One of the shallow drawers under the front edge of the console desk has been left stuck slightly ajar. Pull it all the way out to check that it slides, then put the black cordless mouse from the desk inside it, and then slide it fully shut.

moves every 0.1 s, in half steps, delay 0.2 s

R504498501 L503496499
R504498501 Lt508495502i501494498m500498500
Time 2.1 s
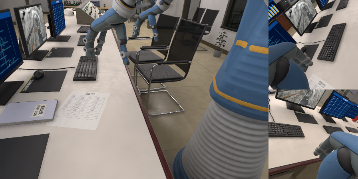C529 R522562561500600500418500557154t526483696i537667699m507668700r478668694e611407521 L474562442500600500582500443154t526517696i537333698m507332700r478331694e536398385

Lt546467504i506478490m500483498r499493498
Lt584415485i513454473m501459490r495475491
Lt578373452i518446459m502436471r488450473
Lt541387442i514462468m503441463r487451468
L504496501t502430459r490468474
Lt492472483i503492490m501486483r494483481
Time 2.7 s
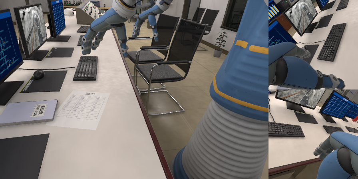C529 R522562561500600500418500557154t526483696i537667699m507668700r478668694e611407521 L473562442500600500582500443121t614435682i550289674m508287688r472302683e536399385

Lt491488495i502493491r497491488
Rt500501500i500499500m500499500r500499500 Lt495494496i501498497m500497495r499500500
R507504493501496506500t500509502i500491501m500491500r500491500 L490496508501498503500i498514514m500510511r501510512
R511512481502492511500t500512502i500487501m500488500r500488500 L469498520502496504500i498516517m500514514
R518524466505484521500t500515501i500486501m500488500r500488500e534526650 L439498536504494508500i499508508r501508509
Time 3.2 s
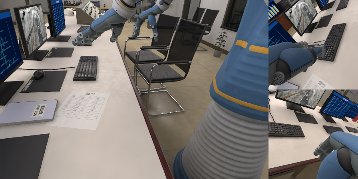C529 R522562561500600500418500557154t526483696i537666699m507668700r478668694e611407521 L474562442500600500582500443075t613362639i559268651m510254662r461266651e536398385

R520534453506478531500t500511500i500488500m500488500r500488500e540550684 L414498553505492511500i500503503m500496495r501508507
R521542440504474537500t500509499i500489500m500488500r500488500e539578697 L395498562506490513500m500495494r501506505
R520546431504470541500t500511500i500489500m500488500r500488500e528604688 L385498567506488516500
R520546427504468541500t500512500i500489500m500488500r500488500e515622667 L381500569508486517500m500495494
R520548427504468541500t500512500i500489500m500488500r500488500 L378498570508486520500m500495494
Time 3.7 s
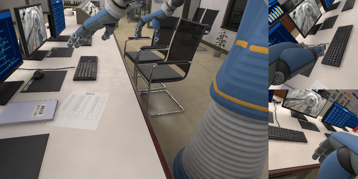C529 R524567556487599505413486548118t527502698i537645700m507648700r478648694e618411545 L461562449497600502584504446058t613361638i557284667m510271680r463282668e532402392

R523548426504468541500t500510500i500489500m500488500r500488500 L378498570510486521500m500495494
R523552426503468543500t500509500i500488500m500488500r500488500 L378498570510486521500m500495494
R524552429503468543500t500510500i500488500m500488500r500488500 L379500573510486521500m500487486r500502502
R524554429503468543500t500509500i500488500m500488500r500488500 L379500573508486520500t499499500i500501501m500487487r500503503
R524554429504468541500t500509500i500487500m500488500r500488500 L380500574508488520500t496497499i499502502m500491490r501504504
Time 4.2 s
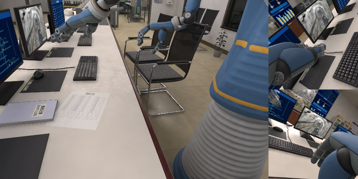C529 R526576542459591505413460528082t527520698i537627700m507629700r478629694e618434570 L437563462487599505588514455057t613361638i557284667m510272681r463282668e526412406

R524556429504468541500t500509500i500489500m500488500r500488500 L379498573508488520500t493495498i499504503m500497496r501505504
R524554429505468542500t500510500i500494500m500495500r500495500 L379498573510488521500t492494497i499504504m500500499r501505504
R522556431505468542500t500510500i500497500m500495500r500496500 L377498572509486523500t493495498i500505504m500497496r501505504
R523554434507470541500t500502499i500497499m500498499 L384500569509486523500t507505502i501496497m500496496r499493495
R521552440504472537500t501510498i500492498m500494499 L393498566507488522500
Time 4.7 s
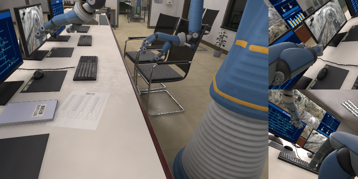C529 R528586528435576498424435508050t527534698i537609700m507610700r478611694e612463579 L412564477478597508590524464052t606356636i556288670m510267676r464289674e521425422

R517542449503476531500t500501500i500499500m500499500 L414496556507490519500m500496496
R515532460503482524500t500509499i500497500m500499500 L435496543506492516500i500499499
R512520472502488516500t499499501i500504501m500502501 L459494528
L480494515504498512500
hold
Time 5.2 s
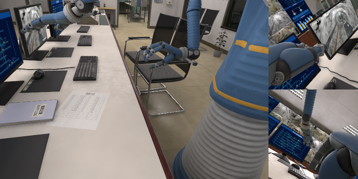C529 R530594517420558487442419492037t527543697i537604699m507607699r478609694e607487577 L390565489469594510590533472060t613360638i557284667m510266675r463282669e519442436

R504498498500498500500
Ri500501500
hold
hold
hold
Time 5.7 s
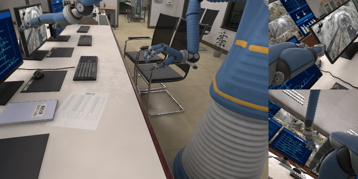C529 R531595515418556485445417490039t526542698i537607700m507608700r478609694e607491576 L387564491464593511589538473060t613361638i557284667m510266675r463282669e519445438

hold
R503496499 L505492496
R504494501 L505490496
hold
hold
hold
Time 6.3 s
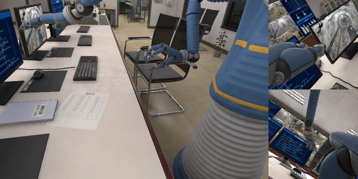C529 R531595515418556485445417490040t526542698i537608700m507608700r478609694e607490576 L387564491464592511589538473060t613361638i557284667m510266675r463282669e519445438

R503498499
hold
hold
L504494498
hold
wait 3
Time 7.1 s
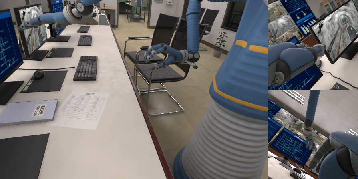C529 R531595515418556485445417490040t526542698i537608700m507608700r478609694e607490576 L387564490464593511589538473060t613361638i557284667m510266675r463282669e519445438

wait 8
L503496499
R503504499e502508501 L503502499e496530509
R503514499e502520501 L503512499e496542509
R502530501e502534501 L504528498e496556509
R502544501e502550501 L504544498e496570509
R502556501e500562500 L503556499e493580510
R503560499e499566497 L503560499e493584510
R504560501e499566497 L503560499e493584510
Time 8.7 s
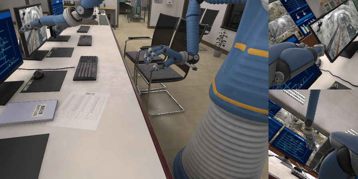C529 R531599515419556485445417490040t526542698i537608700m507608700r478609694e607494576 L387568490464593511589538473060t613361638i557284667m510266675r463282669e519449438

R504554501e498560499 L503552499e494578508
R504550501e500556500 L504546498e496574507
R503550499e500556500 L504546498e496576507
R503554499e500558500 L504550498e497578508
R503556499e500560500 L503554499e494582508
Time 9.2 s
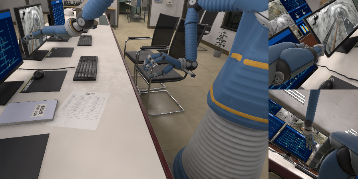C529 R531611515418556485445417490040t526542698i537608700m507608700r478609694e607506576 L387580490464593511589538473060t613361638i557284667m510266675r463282669e518460438

R502554501e500558500 L503552499e494580508
R502552501e500558500 L503552499e497578508
R503554499e500560500 L503554499e497580508
R503554499e500560500 L503552499e497580508
R503558499e498562499 L503556499e494582508
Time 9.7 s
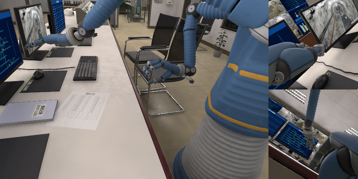C529 R531622515418556485445417490040t526542698i537608700m507608700r478609694e607517576 L387591490464593511589538473060t613361638i557284667m510266675r463282669e518471438

R502554501e498558499 L503550499e497576508
R503552499e498558499 L503550499e496576507
R503550499e500556500 L503548499e497576508
R503544499e502550501 L504544498e498572506
R502534501e501540503 L504532498e500562507
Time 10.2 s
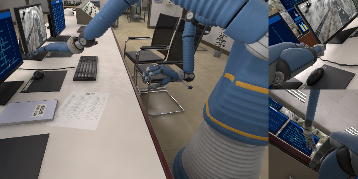C529 R531633515418556485445417490040t526542698i537608700m507608700r478609694e607528576 L387602490464593511589538473060t613361638i557284667m510266675r463282669e518483438

R502518501 L503518499e498546506
L503504499e497532505
hold
R503500499
hold
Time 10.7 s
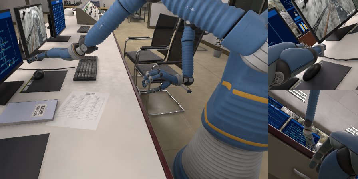C529 R531640515418556485445417490040t526542698i537608700m507608700r478609694e607535576 L387608490464592511589538473060t613361638i557284667m510266675r463282669e519490438

hold
hold
hold
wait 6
L489496502499498494500i499507506m500498497r501506504
L474498507497496491500
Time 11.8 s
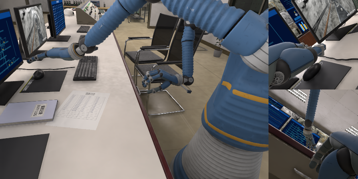C529 R531640515418556485445417490040t526542698i537608700m507608700r478609694e607535576 L387609490464593511589538473060t613361638i557284667m510266675r463282669e519490438

L457498510496494485500i499507505r501507505
L451498515496494485500i499509506m500496495r501513509
L457494517496496488500i498511507m500496495r502514510
L470494516497498493500i498516509r502517510
L486494510498498499500i498517509m500487486r502517509
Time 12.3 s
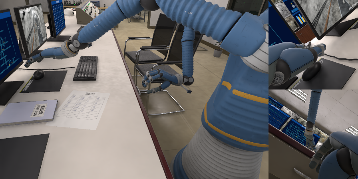C529 R531640515418556485445417490040t526542698i537608700m507608700r478609694e607535576 L381610491473596508593528475052t613361638i555296677m510270679r465296679e518497442

L497494505i498518508r502517508
Li497518507m500488487r502518507
Li497518506m500490488r502517505
Li497519505m500491489r502518504
L501496498i498519504m500492490r502519504
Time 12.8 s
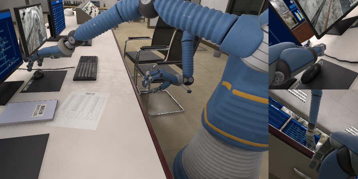C529 R531640515418556485445417490040t526542698i537608700m507608700r478609694e607535576 L378609493476597507594525476042t613361638i551325690m510260669r468324693e518505445

Li498519503m500493490r502520503
Li497519502m500494492r502520502
L504494498i497518501r502519501
Li497518499r502519500
Li498517498r502519499
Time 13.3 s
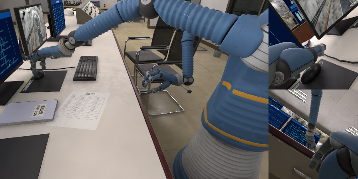C529 R531640515418556485445417490040t526542698i537608700m507608700r478609694e607535576 L378610493475597507594526476030t613361638i547356696m510254661r472356698e518505445

Li498517497r502518497
Li498518497r502517496
Li504474502m500533529r497470501
Li511415485m500521521r489407481
Li511418481m500510509r490414479
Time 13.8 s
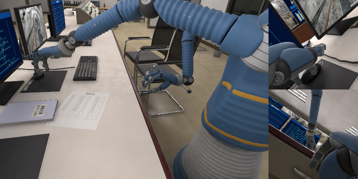C529 R531640515418556485445417490040t526542698i537608700m507608700r478609694e607535576 L378610493475597507593526476016t613361638i543384693m510253661r475385695e518505445

Lm500493494r494452478
Li503477484r498481486
hold
hold
hold
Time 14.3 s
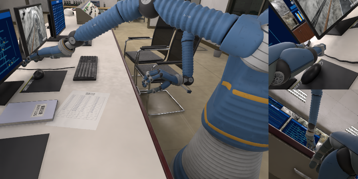C529 R531640515418556485445417490040t526542698i537608700m507608700r478609694e607535576 L378610493475597507593526476056t613361638i556289671m510269677r463286672e518505445

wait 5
L506496499
hold
hold
hold
L499510502499500494500
L495526504497500491500
L492542504497500486500
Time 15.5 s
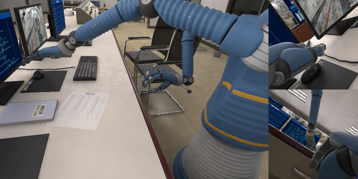C529 R531640515418556485445417490040t526542698i537608700m507608700r478609694e607535576 L378610493475597507593526476058t613361638i556284667m510269677r463282669e518505445

L495552504496500488500
L499550502498500492500
L504546501
L506538499
L508530498
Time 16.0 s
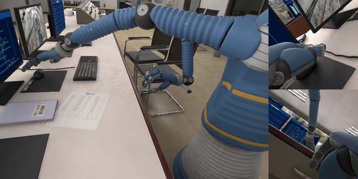C529 R531640515418556485445417490040t526542698i537608700m507608700r478609694e607535576 L377618494484599504595517475058t613361638i556284667m510269677r463282669e515518444

L520518492
L537508488
L556500482
L568494478
L573494474
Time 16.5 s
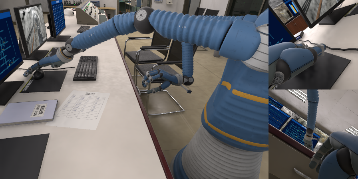C529 R531640515418556485445417490040t526542698i537608700m507608700r478609694e607535576 L379625494483599505595517475058t613361638i556284667m510269677r463282669e515519444

L574496473
L573498474
L573498474
L573498474
L571498473
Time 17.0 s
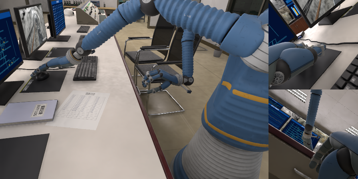C529 R531640515418556485445417490040t526542698i537608700m507608700r478609694e607535576 L392624490481598505595520475058t613361638i556284667m510269676r463282669e519501445

L563498475
L549494480
L529478486
L507458493
L488434499497496493500
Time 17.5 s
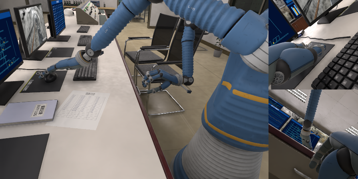C529 R531640515418556485445417490040t526542698i537608700m507608700r478609694e607535576 L405624486481598505595520475059t613361638i556284667m510268676r463282669e522489443

L472416505498490492500
L456400511497480486500
L444388518497472483500
L443388524497468483500
L449394526496470485500
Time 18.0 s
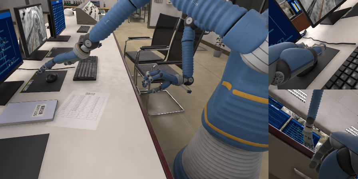C529 R531640515418556485445417490040t526542698i537608700m507608700r478609694e607535576 L403614485486599504597514479059t613361638i556284667m510269676r463282669e527486446

L461416522497476491500
L474440514496482495500
L486464507
hold
L500490500
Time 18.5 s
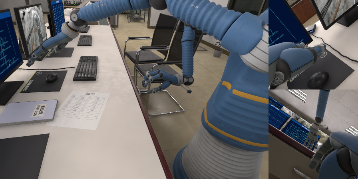C529 R531640515418556485445417490040t526542698i537608700m507608700r478609694e607535576 L393596489499600501600501498059t613361638i556284667m510269676r463282669e528498455

hold
hold
L503496499
hold
Lt506512509i497505506m500503502
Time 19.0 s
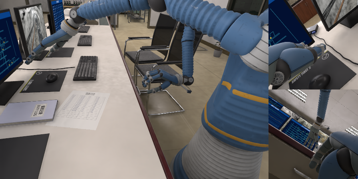C529 R531640515418556485445417490040t526542698i537608700m507608700r478609694e607535576 L392594490498600500600502500059t613361638i556284667m510269676r463282669e528499455

Lt506555535i491513512m499516511r502506505
Lt473604557i485535525m498531518r508521515
Lt426627548i485538523m498549518r511529518
L504496498t414600522i491526514m498545511r511531516
Lt447553501i496517507r507523510
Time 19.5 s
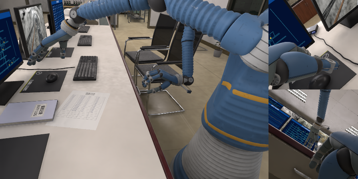C529 R531640515418556485445417490040t526542698i537608700m507608700r478609694e607535576 L392594490498600500600502500112t605439687i544308687m508294692r469297680e528499455

Lt476521495m500511501r503517505
Lt490507498r501511502
Lm500501500
hold
Rt500503500i500497500m500496500r500497500 Lt499493502i500502500m500503500r500504500
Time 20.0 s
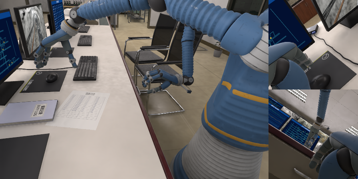C529 R531640515418556485445417490040t526542698i537608700m507608700r478609694e607535576 L392594489498600500600502500154t528518696i537336699m507332700r478331693e528499455

R496498499t500505499m500498499r500496500 L497498498t500485502i500510500m500512500r500512500
R488498499t500502500i500498500m500497500r500498500 L488504497503502499500m500512500r500513500
R477500499t500505499i500497499m500498499r500498500 L471514497504506501500i500507498m500512500r500513500
R468502498t501512497i500493498m500496499r500499500 L457524495507508500500t500496500i500509499m500512500r500513500
R463502497t500501500i500499500m500499500 L448534494507510500500i500512500m500512500r500513500
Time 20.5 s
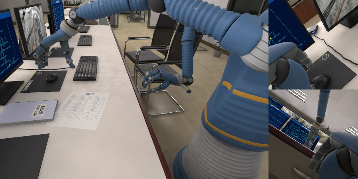C529 R530640515418556485445417490034t527546698i537605700m507605699r478606694e607535576 L391594489498600500600502500133t527504698i537347700m507344699r478344693e528500455

R463504497t500503500i500498500m500499500 L450542493509510501500t500512497i500513500m500512500r500513500
R468506498t499493502i500503501m500502501 L464546493i500513500m500512500r500513500
R473508497 L482548495506504502500t500510499i500511500m500512500r500505500
R475510498 L495544497i500506500m500505500r500505500
R476512496 L503538499i500503500m500505500r500504500
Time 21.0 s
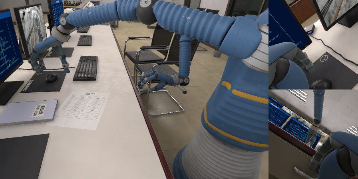C529 R523642514418556485445417490028t526549697i537602699m507603699r478605694e605536574 L381602489500600504600501494122t526513697i537366700m507364699r478365693e517511445

R477514494 L506534499t500489502i500503500m499500500
R479512495 L506532499t500495501i500501500m500502500
R483510496 L507526497t500490500
R488506499 L506518499t500492499
R494502498 Lt500491499m500501500
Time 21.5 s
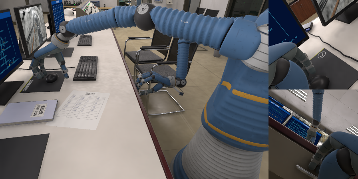C529 R518645513418556485445417490031t526546698i537603699m507604700r478605694e603539572 L381611489499600505600501493111t527507699i537371700m507369699r478369693e515517444

Lt500490499
L507498497t500488500
Rt500504500i500498500m500497500r500497500 Lt500493500i500503500m500504500r500503500
Rt500505500i500496500m500495500r500495500 Lt500493500i500505500m500505500r500505500
Rt500505500m500495500r500495500 Lt500494500m500505500r500505500
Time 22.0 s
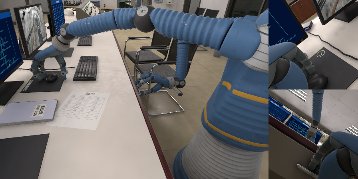C529 R516646513418556485445417490031t526546698i537603699m507604700r478605694e603540571 L380613489499600505600502493093t527490698i537371700m507370699r478370693e514519444

Rt500504500i500496500m500495500r500495500 Lt500494500i500505500m500505500r500505500
Rt500504500i500496500m500495500r500495500 Lt500494500i500505500m500505500r500505500
Rt500504500i500496500m500495500r500495500 Lt500494500i500505500m500505500r500505500
Rt500504500i500496500m500495500r500495500 Lt500494500i500505500m500505500r500505500
Rt500504500i500496500m500495500r500495500 Lt500494500i500505500m500505500r500505500
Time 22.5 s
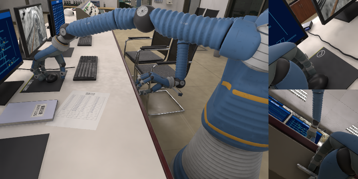C529 R516646513418556485445417490017t526554698i537597699m507595700r478596694e603540571 L380613489499600505600501493078t527482698i537379700m507378699r478378693e514519443

Rt500504500i500496500m500495500r500495500 Lt500494500i501500500m500505500r500505500
Rt500504500i500496500m500495500r500495500 Lt500494500m500505500r500505500
Rt500499500i500496500m500499500r500499500 Lt500494500i500498500m500505500r500505500
Ri500496500 Lt500494500m500499500r500505500
Ri500495500r500501499 Lt499494500r500505500
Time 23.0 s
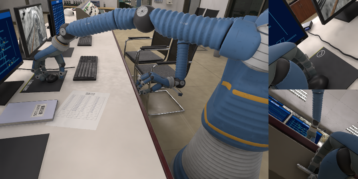C529 R516646513418556485445417490006t527558698i537591700m507589700r478590694e603540571 L380613489499600505600501493065t527474698i537381700m507385699r478386693e514519443

Rt500506499i500498499m500497499r500498499 Lt499494500r500505500
Rt501518495i500492497m500494498 Lt500494500r500505500
Rt503529490i499486494m500491496r500497499 Lt500494500r500505500
Rt503531488i499483493m501490495r501496498 Lt500494500r500504500
Rt503531488i499483493m501489495r501495498 Lt500494500r500504500
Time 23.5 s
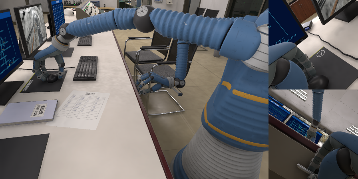C529 R516646513418556485445417490003t527560698i537588699m507588700r478590694e603540571 L381613489499600505600501493060t526468698i537381700m507383699r478394693e514519443

Lt500494499i500502500m500501500r500491500
Rr500496499 Lt501483497i500509499m500505499
Lt502472493i500515497m500508498
Lt502470492i500516497m500509498
Lt502469492i500518496m500511497r500504499
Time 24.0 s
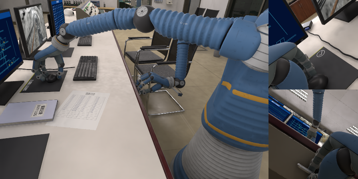C529 R516646513418556485445417490001t527561697i536587699m507588700r478589693e602540571 L381613489499600505600501493053t527462698i537383700m507384699r478388694e514519443

Lt502470492
Lm500512497
Lr500502500
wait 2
R522496503 L509474497
R543496507 L512452496
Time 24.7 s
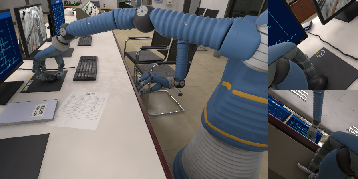C529 R516646513418556486445417490001t527561697i536587699m507588700r478589693e602540571 L380613489499600505600501493051t527461697i537384699m507384699r478392693e514519443

R569496512 L528432497r500499501e520458516
R588496516 L549418499501502503500e535426531
R599496518 L574422497e554404541
R605496520 L597430495500504500500r500498500e567392540
R606496521 L615444493498504499500
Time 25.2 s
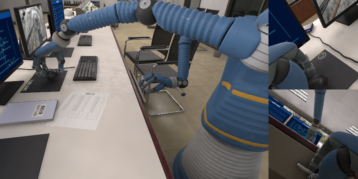C529 R523646514418556486445417489001t527561697i536588699m507588700r478589693e605540573 L383606489498600506600502493051t527461697i537384699m507384699r478391694e518509447

R611496521 L633462493498504496500
R615496522 L645478492498504496500r500503499
R620496523 L651490491496506495500
R621496524e567522557 L653498492
R620496523e584524569 L654500493497506493500r500499500
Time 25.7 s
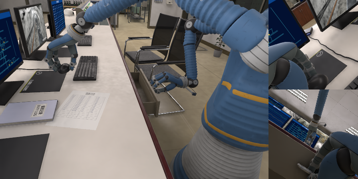C529 R544646518418556486445417489001t527560698i536587699m507588700r478589693e611541579 L404596488496600507599505491051t527461697i537384699m507384699r478390693e536482453

R614496521e605530577 L654504493498506492500
R600496519i500484494r501495498e595524566 L654504493498506492500
R583496517e575514550 L653504492498506492500t503470492r500501500
R566496513e549510531 L651504491498506492500
R551496510e536504522 L651504491498506492500
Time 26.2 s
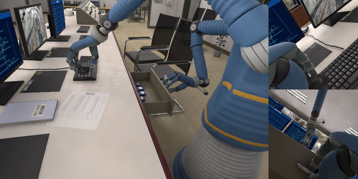C529 R566646522418556486445417490001t527560698i537587699m507588700r478589693e626547591 L434596487495600506599506487051t527461697i537384699m507384699r478391693e552463452

R542496509e534508518 L651506491498506492500
R534496506e535506519 L651506493498506492500r500499501
Re528502516 L651504493498506492500
Rt503531488m501490495r500497499 L651504493500506493500
L653504492499506494500i499518496r500498500
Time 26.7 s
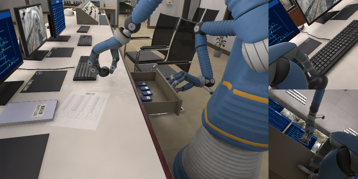C529 R577646524418556485445417490002t527560698i538588699m507588700r478589693e634549596 L464597486496600506599505484051t527461697i537384699m507384699r478392693e565450447

L653504492499506494500
L653506492499506494500e560472492
L651508493500506493500r500502499e544472481
L650514492500506493500e517472468
L649524494500506493500e482478459
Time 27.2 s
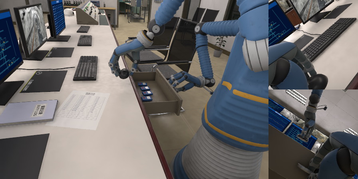C529 R577646524418556485445417490002t527561698i538588700m508589700r478590694e636549597 L493598484496600506598505481051t527461697i537384699m507384699r478390694e580441445

L644540493498506492500e439492459
L637552493498508492500e401512465
L623562493e380530482
L604562495500506493500e397542503
L582552497
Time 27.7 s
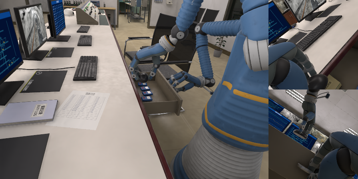C529 R577646524418555485445417490002t527561697i538588700m508589700r478590694e635549597 L522603483496600505597505478051t527461697i537384699m507384699r478392693e579437438

L559538499
L533520501
L516510501502502494500
hold
hold
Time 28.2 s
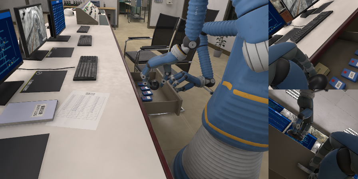C529 R577646524418556485445417490002t527561697i538588700m508589700r478590694e636549597 L537613482497600505597504475051t527461697i537384699m507384699r478392693e568444441

hold
hold
hold
hold
L501498498
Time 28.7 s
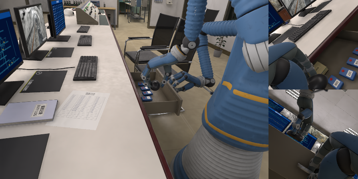C529 R577646524418556485445417490002t527561697i538588700m508589700r478590694e636549597 L538614482499600506597502475051t527461697i537384699m507384699r478392693e566444440

L499500497
hold
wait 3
L507514497
L511536498e450544524
L519564496e418576539
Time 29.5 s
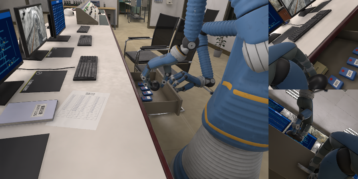C529 R577646524418556485445417490002t527561697i538588700m508589700r478590694e636549597 L538614482499600506597502475051t527461697i537384699m507384699r478392693e566444440

L522586496e413598555
L525598495e413616562
L527604496e407628556
L522600496e416628550
L517594497e434618545
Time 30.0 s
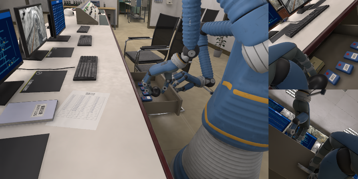C529 R577646524418556485445417490002t527561697i538588700m508589700r478590694e636549597 L541626482499600505597502475051t527461697i537384699m507384699r478392693e554457448

L509578497e454596536
L506562499e453582516
L504546498e450568503
L502534497t502478495i500513498m501509498e452558492
L501522496t501493498i500505499m500503499e464538493
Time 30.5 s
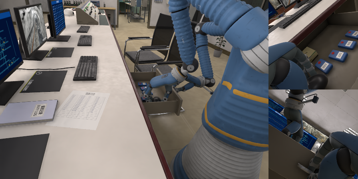C529 R577646524418556485445417490002t527561697i538588700m508589700r478590694e635549597 L544644482499600506597502475051t527461697i537384699m507384699r478392693e542479457

Lt500501500i500499500m500499500r500499500e478522493
Lt500502500i500498500m500498500r500497500
Lt500502500i500497500m500497500r500496500
Lt500504500i500496500m500496500r500495500
Lt500514500i500490500m500490500r500485501
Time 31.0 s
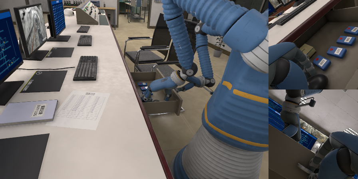C529 R577646524418556485445417490002t527561697i538588700m508589700r478590694e636549597 L544649482499600506597502475055t527463698i537382699m507383700r478391693e536486456

Lt500516500i500493500
Lt500515500i500497500m500493500r500490500
Lt499510500r500497500
L501494498m500498500
L501478498t500502500
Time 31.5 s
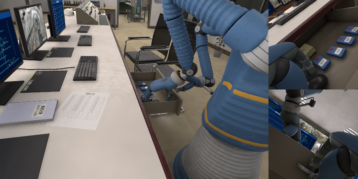C529 R577646524418556485445417490002t527561697i538588700m508589700r478590694e636549597 L544649482500600506597502475080t527479697i537373699m507372699r478375694e536486456

L501456498t500495500i500501500
L500428500t501487500i500505500m500503500
L503406499t500495500i500500501
L500386500t500494500i500502500
L501370498t500502500i500497500e537370416
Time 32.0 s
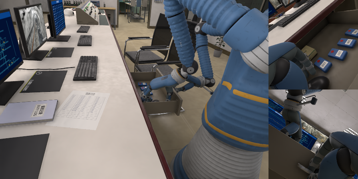C529 R577646524418556485445417490002t527561697i538588700m508589700r478590694e636549597 L544644482499600506597502475079t527478698i537375700m507371699r478374694e537481454

L501360498e546364403
L501356498i500498500e553364393
L503364499e555378393
L503380499e552398400
L503406499e540426419
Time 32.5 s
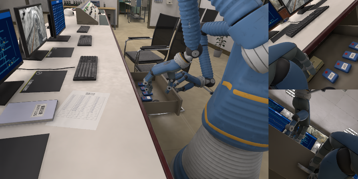C529 R577646524418555485446417490002t527561697i538588700m508589700r478590694e636549597 L544620482499600506597502475076t527476698i537374700m507374699r478374694e546456439

L501432498e529450440
L501460498e515474464
Le504490483
L501492498
hold
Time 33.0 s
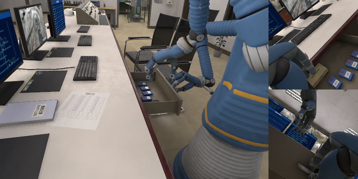C529 R577646524418555485446417490002t527561697i538588700m508589700r478590694e636549597 L544603482499600506597502475077t527476698i537374700m507374699r478374694e555440424

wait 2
R494496498
R470496494
R440496489499500502500
R407496484498500506500
R387492477497500515500t503529488i499489495m500496498r500497499 L499498497
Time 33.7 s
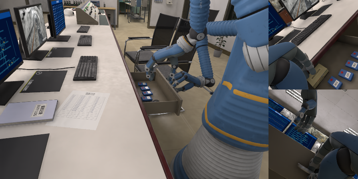C529 R576646524418556485445417490000t527561697i538587699m508588699r478590694e635549597 L544602482499600506597502475077t527476698i537374700m507374699r478374694e555440423

R377490475495500521500t503527489i499489495m500498499
R375490474495500525500
R379492476495500528500r500499500
R381492476495502528500
R381492476495502528500r500499500
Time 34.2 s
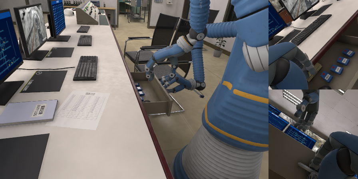C529 R556647521414548483453412492000t527565696i537582697m508580696r478586692e627554591 L544602482499600506597502475077t527476698i537374700m507374699r478374694e555440423

R381494476497502527500r500499500 L501498498
R380494475497502527500r500499500
R380496475497502527500r500499500
R381496476496504524500r500499500
R387496477497504522500r500499500
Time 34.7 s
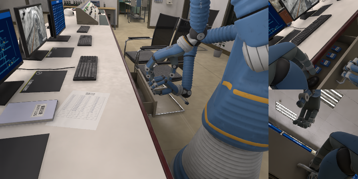C529 R533647516406529481472404495000t527565696i537582697m508580696r478584692e619566580 L544602482499600506597502475077t527476698i537374700m507374699r478374694e555440423

R396496479497504519500r500499500
R416496482497504515500r500499500
R432496486499504509500t500497501i500505502m499506503r500500501
R449494490t502508498i499499500m499503502r500499501
R458494491t503520493i499492497m500499500
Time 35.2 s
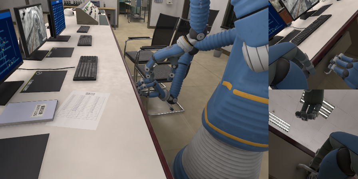C529 R511647512403512480489401498000t526565696i537582697m508579696r478583692e612580565 L544602482499600506597502475077t527476698i537374700m507374699r478374694e555440423

R462496492t504529489i499488495m501494498
R467496492
R475494495i500488495
Rm500497498r500499500
hold
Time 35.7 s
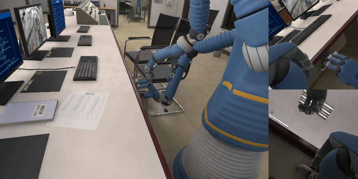C529 R502647510402510481491400498000t525565696i536582698m508580697r478582693e610582559 L544602482499600506597502475077t527476698i537374700m507374699r478374694e555440423

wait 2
R501494498
R506494499t503513495i499500499m500507501r499509501
Rt501487500i500517502m499524503r499521502
R507492500t501471502i501535503m499532503r500528501
Rt501470503i500530503m500522501r501528500
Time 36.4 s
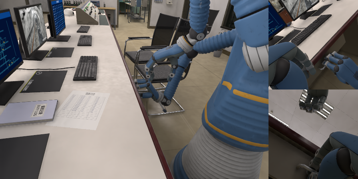C529 R501647510402510482490401498000t526565696i537582698m508581697r478583694e609582559 L544602482499600506597502475077t527476698i537374700m507374699r478374694e555440423

R504496501t500477501i499522501m500516501r501517499
R503494499t500490500i499517499m500518502r500508499
R504492501i499514499m500522502
R507490500t500499500m500523502r500504500
R509488501i500501500m500523502
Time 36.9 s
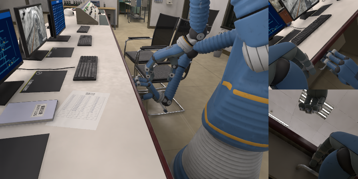C529 R502647511402510482490401499054t527532698i537618699m507606697r478616694e610583559 L544602482499600506597502475077t527476698i537374700m507374699r478374694e555440423

R519486503i501498501m499523503r500500499e508492517
R532486507i501497501m499523503r500499500
R545484508i501495501m499522504
R557484512503498495500i500495500m500520503
R576484512504498486500m500508502
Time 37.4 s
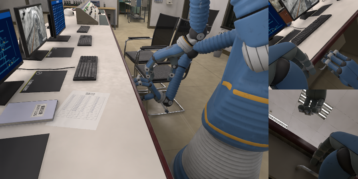C529 R505647511402510482490400499062t526531698i537623700m507616698r478619693e611583561 L544602482499600506597502475077t527476698i537374700m507374699r478374694e555440423

R594484518506498477500m500500501
R601482518506498473500m500487499
R597480517506498473500m500485498 L501496498
R578484514505496479500
R558490510503496485500m500495499
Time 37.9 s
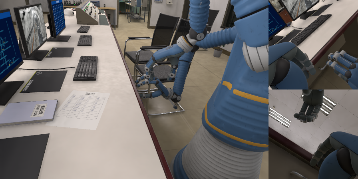C529 R519645514403520484481402497067t526531698i537618700m507630701r478619694e615572573 L544602482500600506597502475077t527476698i537374700m507374699r478374694e555440423

R535494505501496491500m500498500
hold
hold
hold
hold
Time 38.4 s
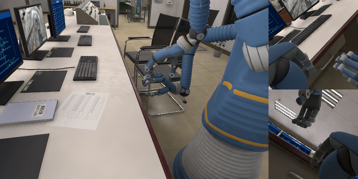C529 R530643516406531483470405494061t527531698i537618700m507618699r478619694e618562580 L544602482499600506597502475077t527476698i537374700m507374699r478374694e555440423

hold
hold
hold
R498498499
hold
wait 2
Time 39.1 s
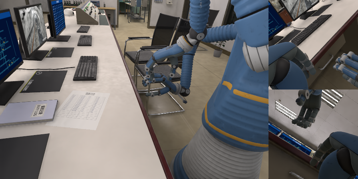C529 R530643516406531483470405494061t527531698i537618700m507618699r478619694e618562580 L544602482499600506597502475077t527476698i537374700m507374699r478374694e555440423

hold
hold
hold
hold
hold
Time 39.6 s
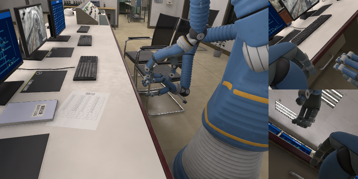C529 R530643516406531483470405494061t527531698i537618700m507618699r478619694e618562580 L544602482499600506597502475077t527476698i537374700m507374699r478374694e555440423

hold
hold
hold
hold
hold
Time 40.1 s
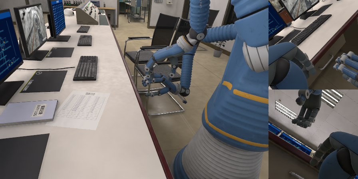C529 R530643516406531483470405494061t527531698i537618700m507618699r478619694e618562580 L544602482499600506597502475077t527476698i537374700m507374699r478374694e555440423

done
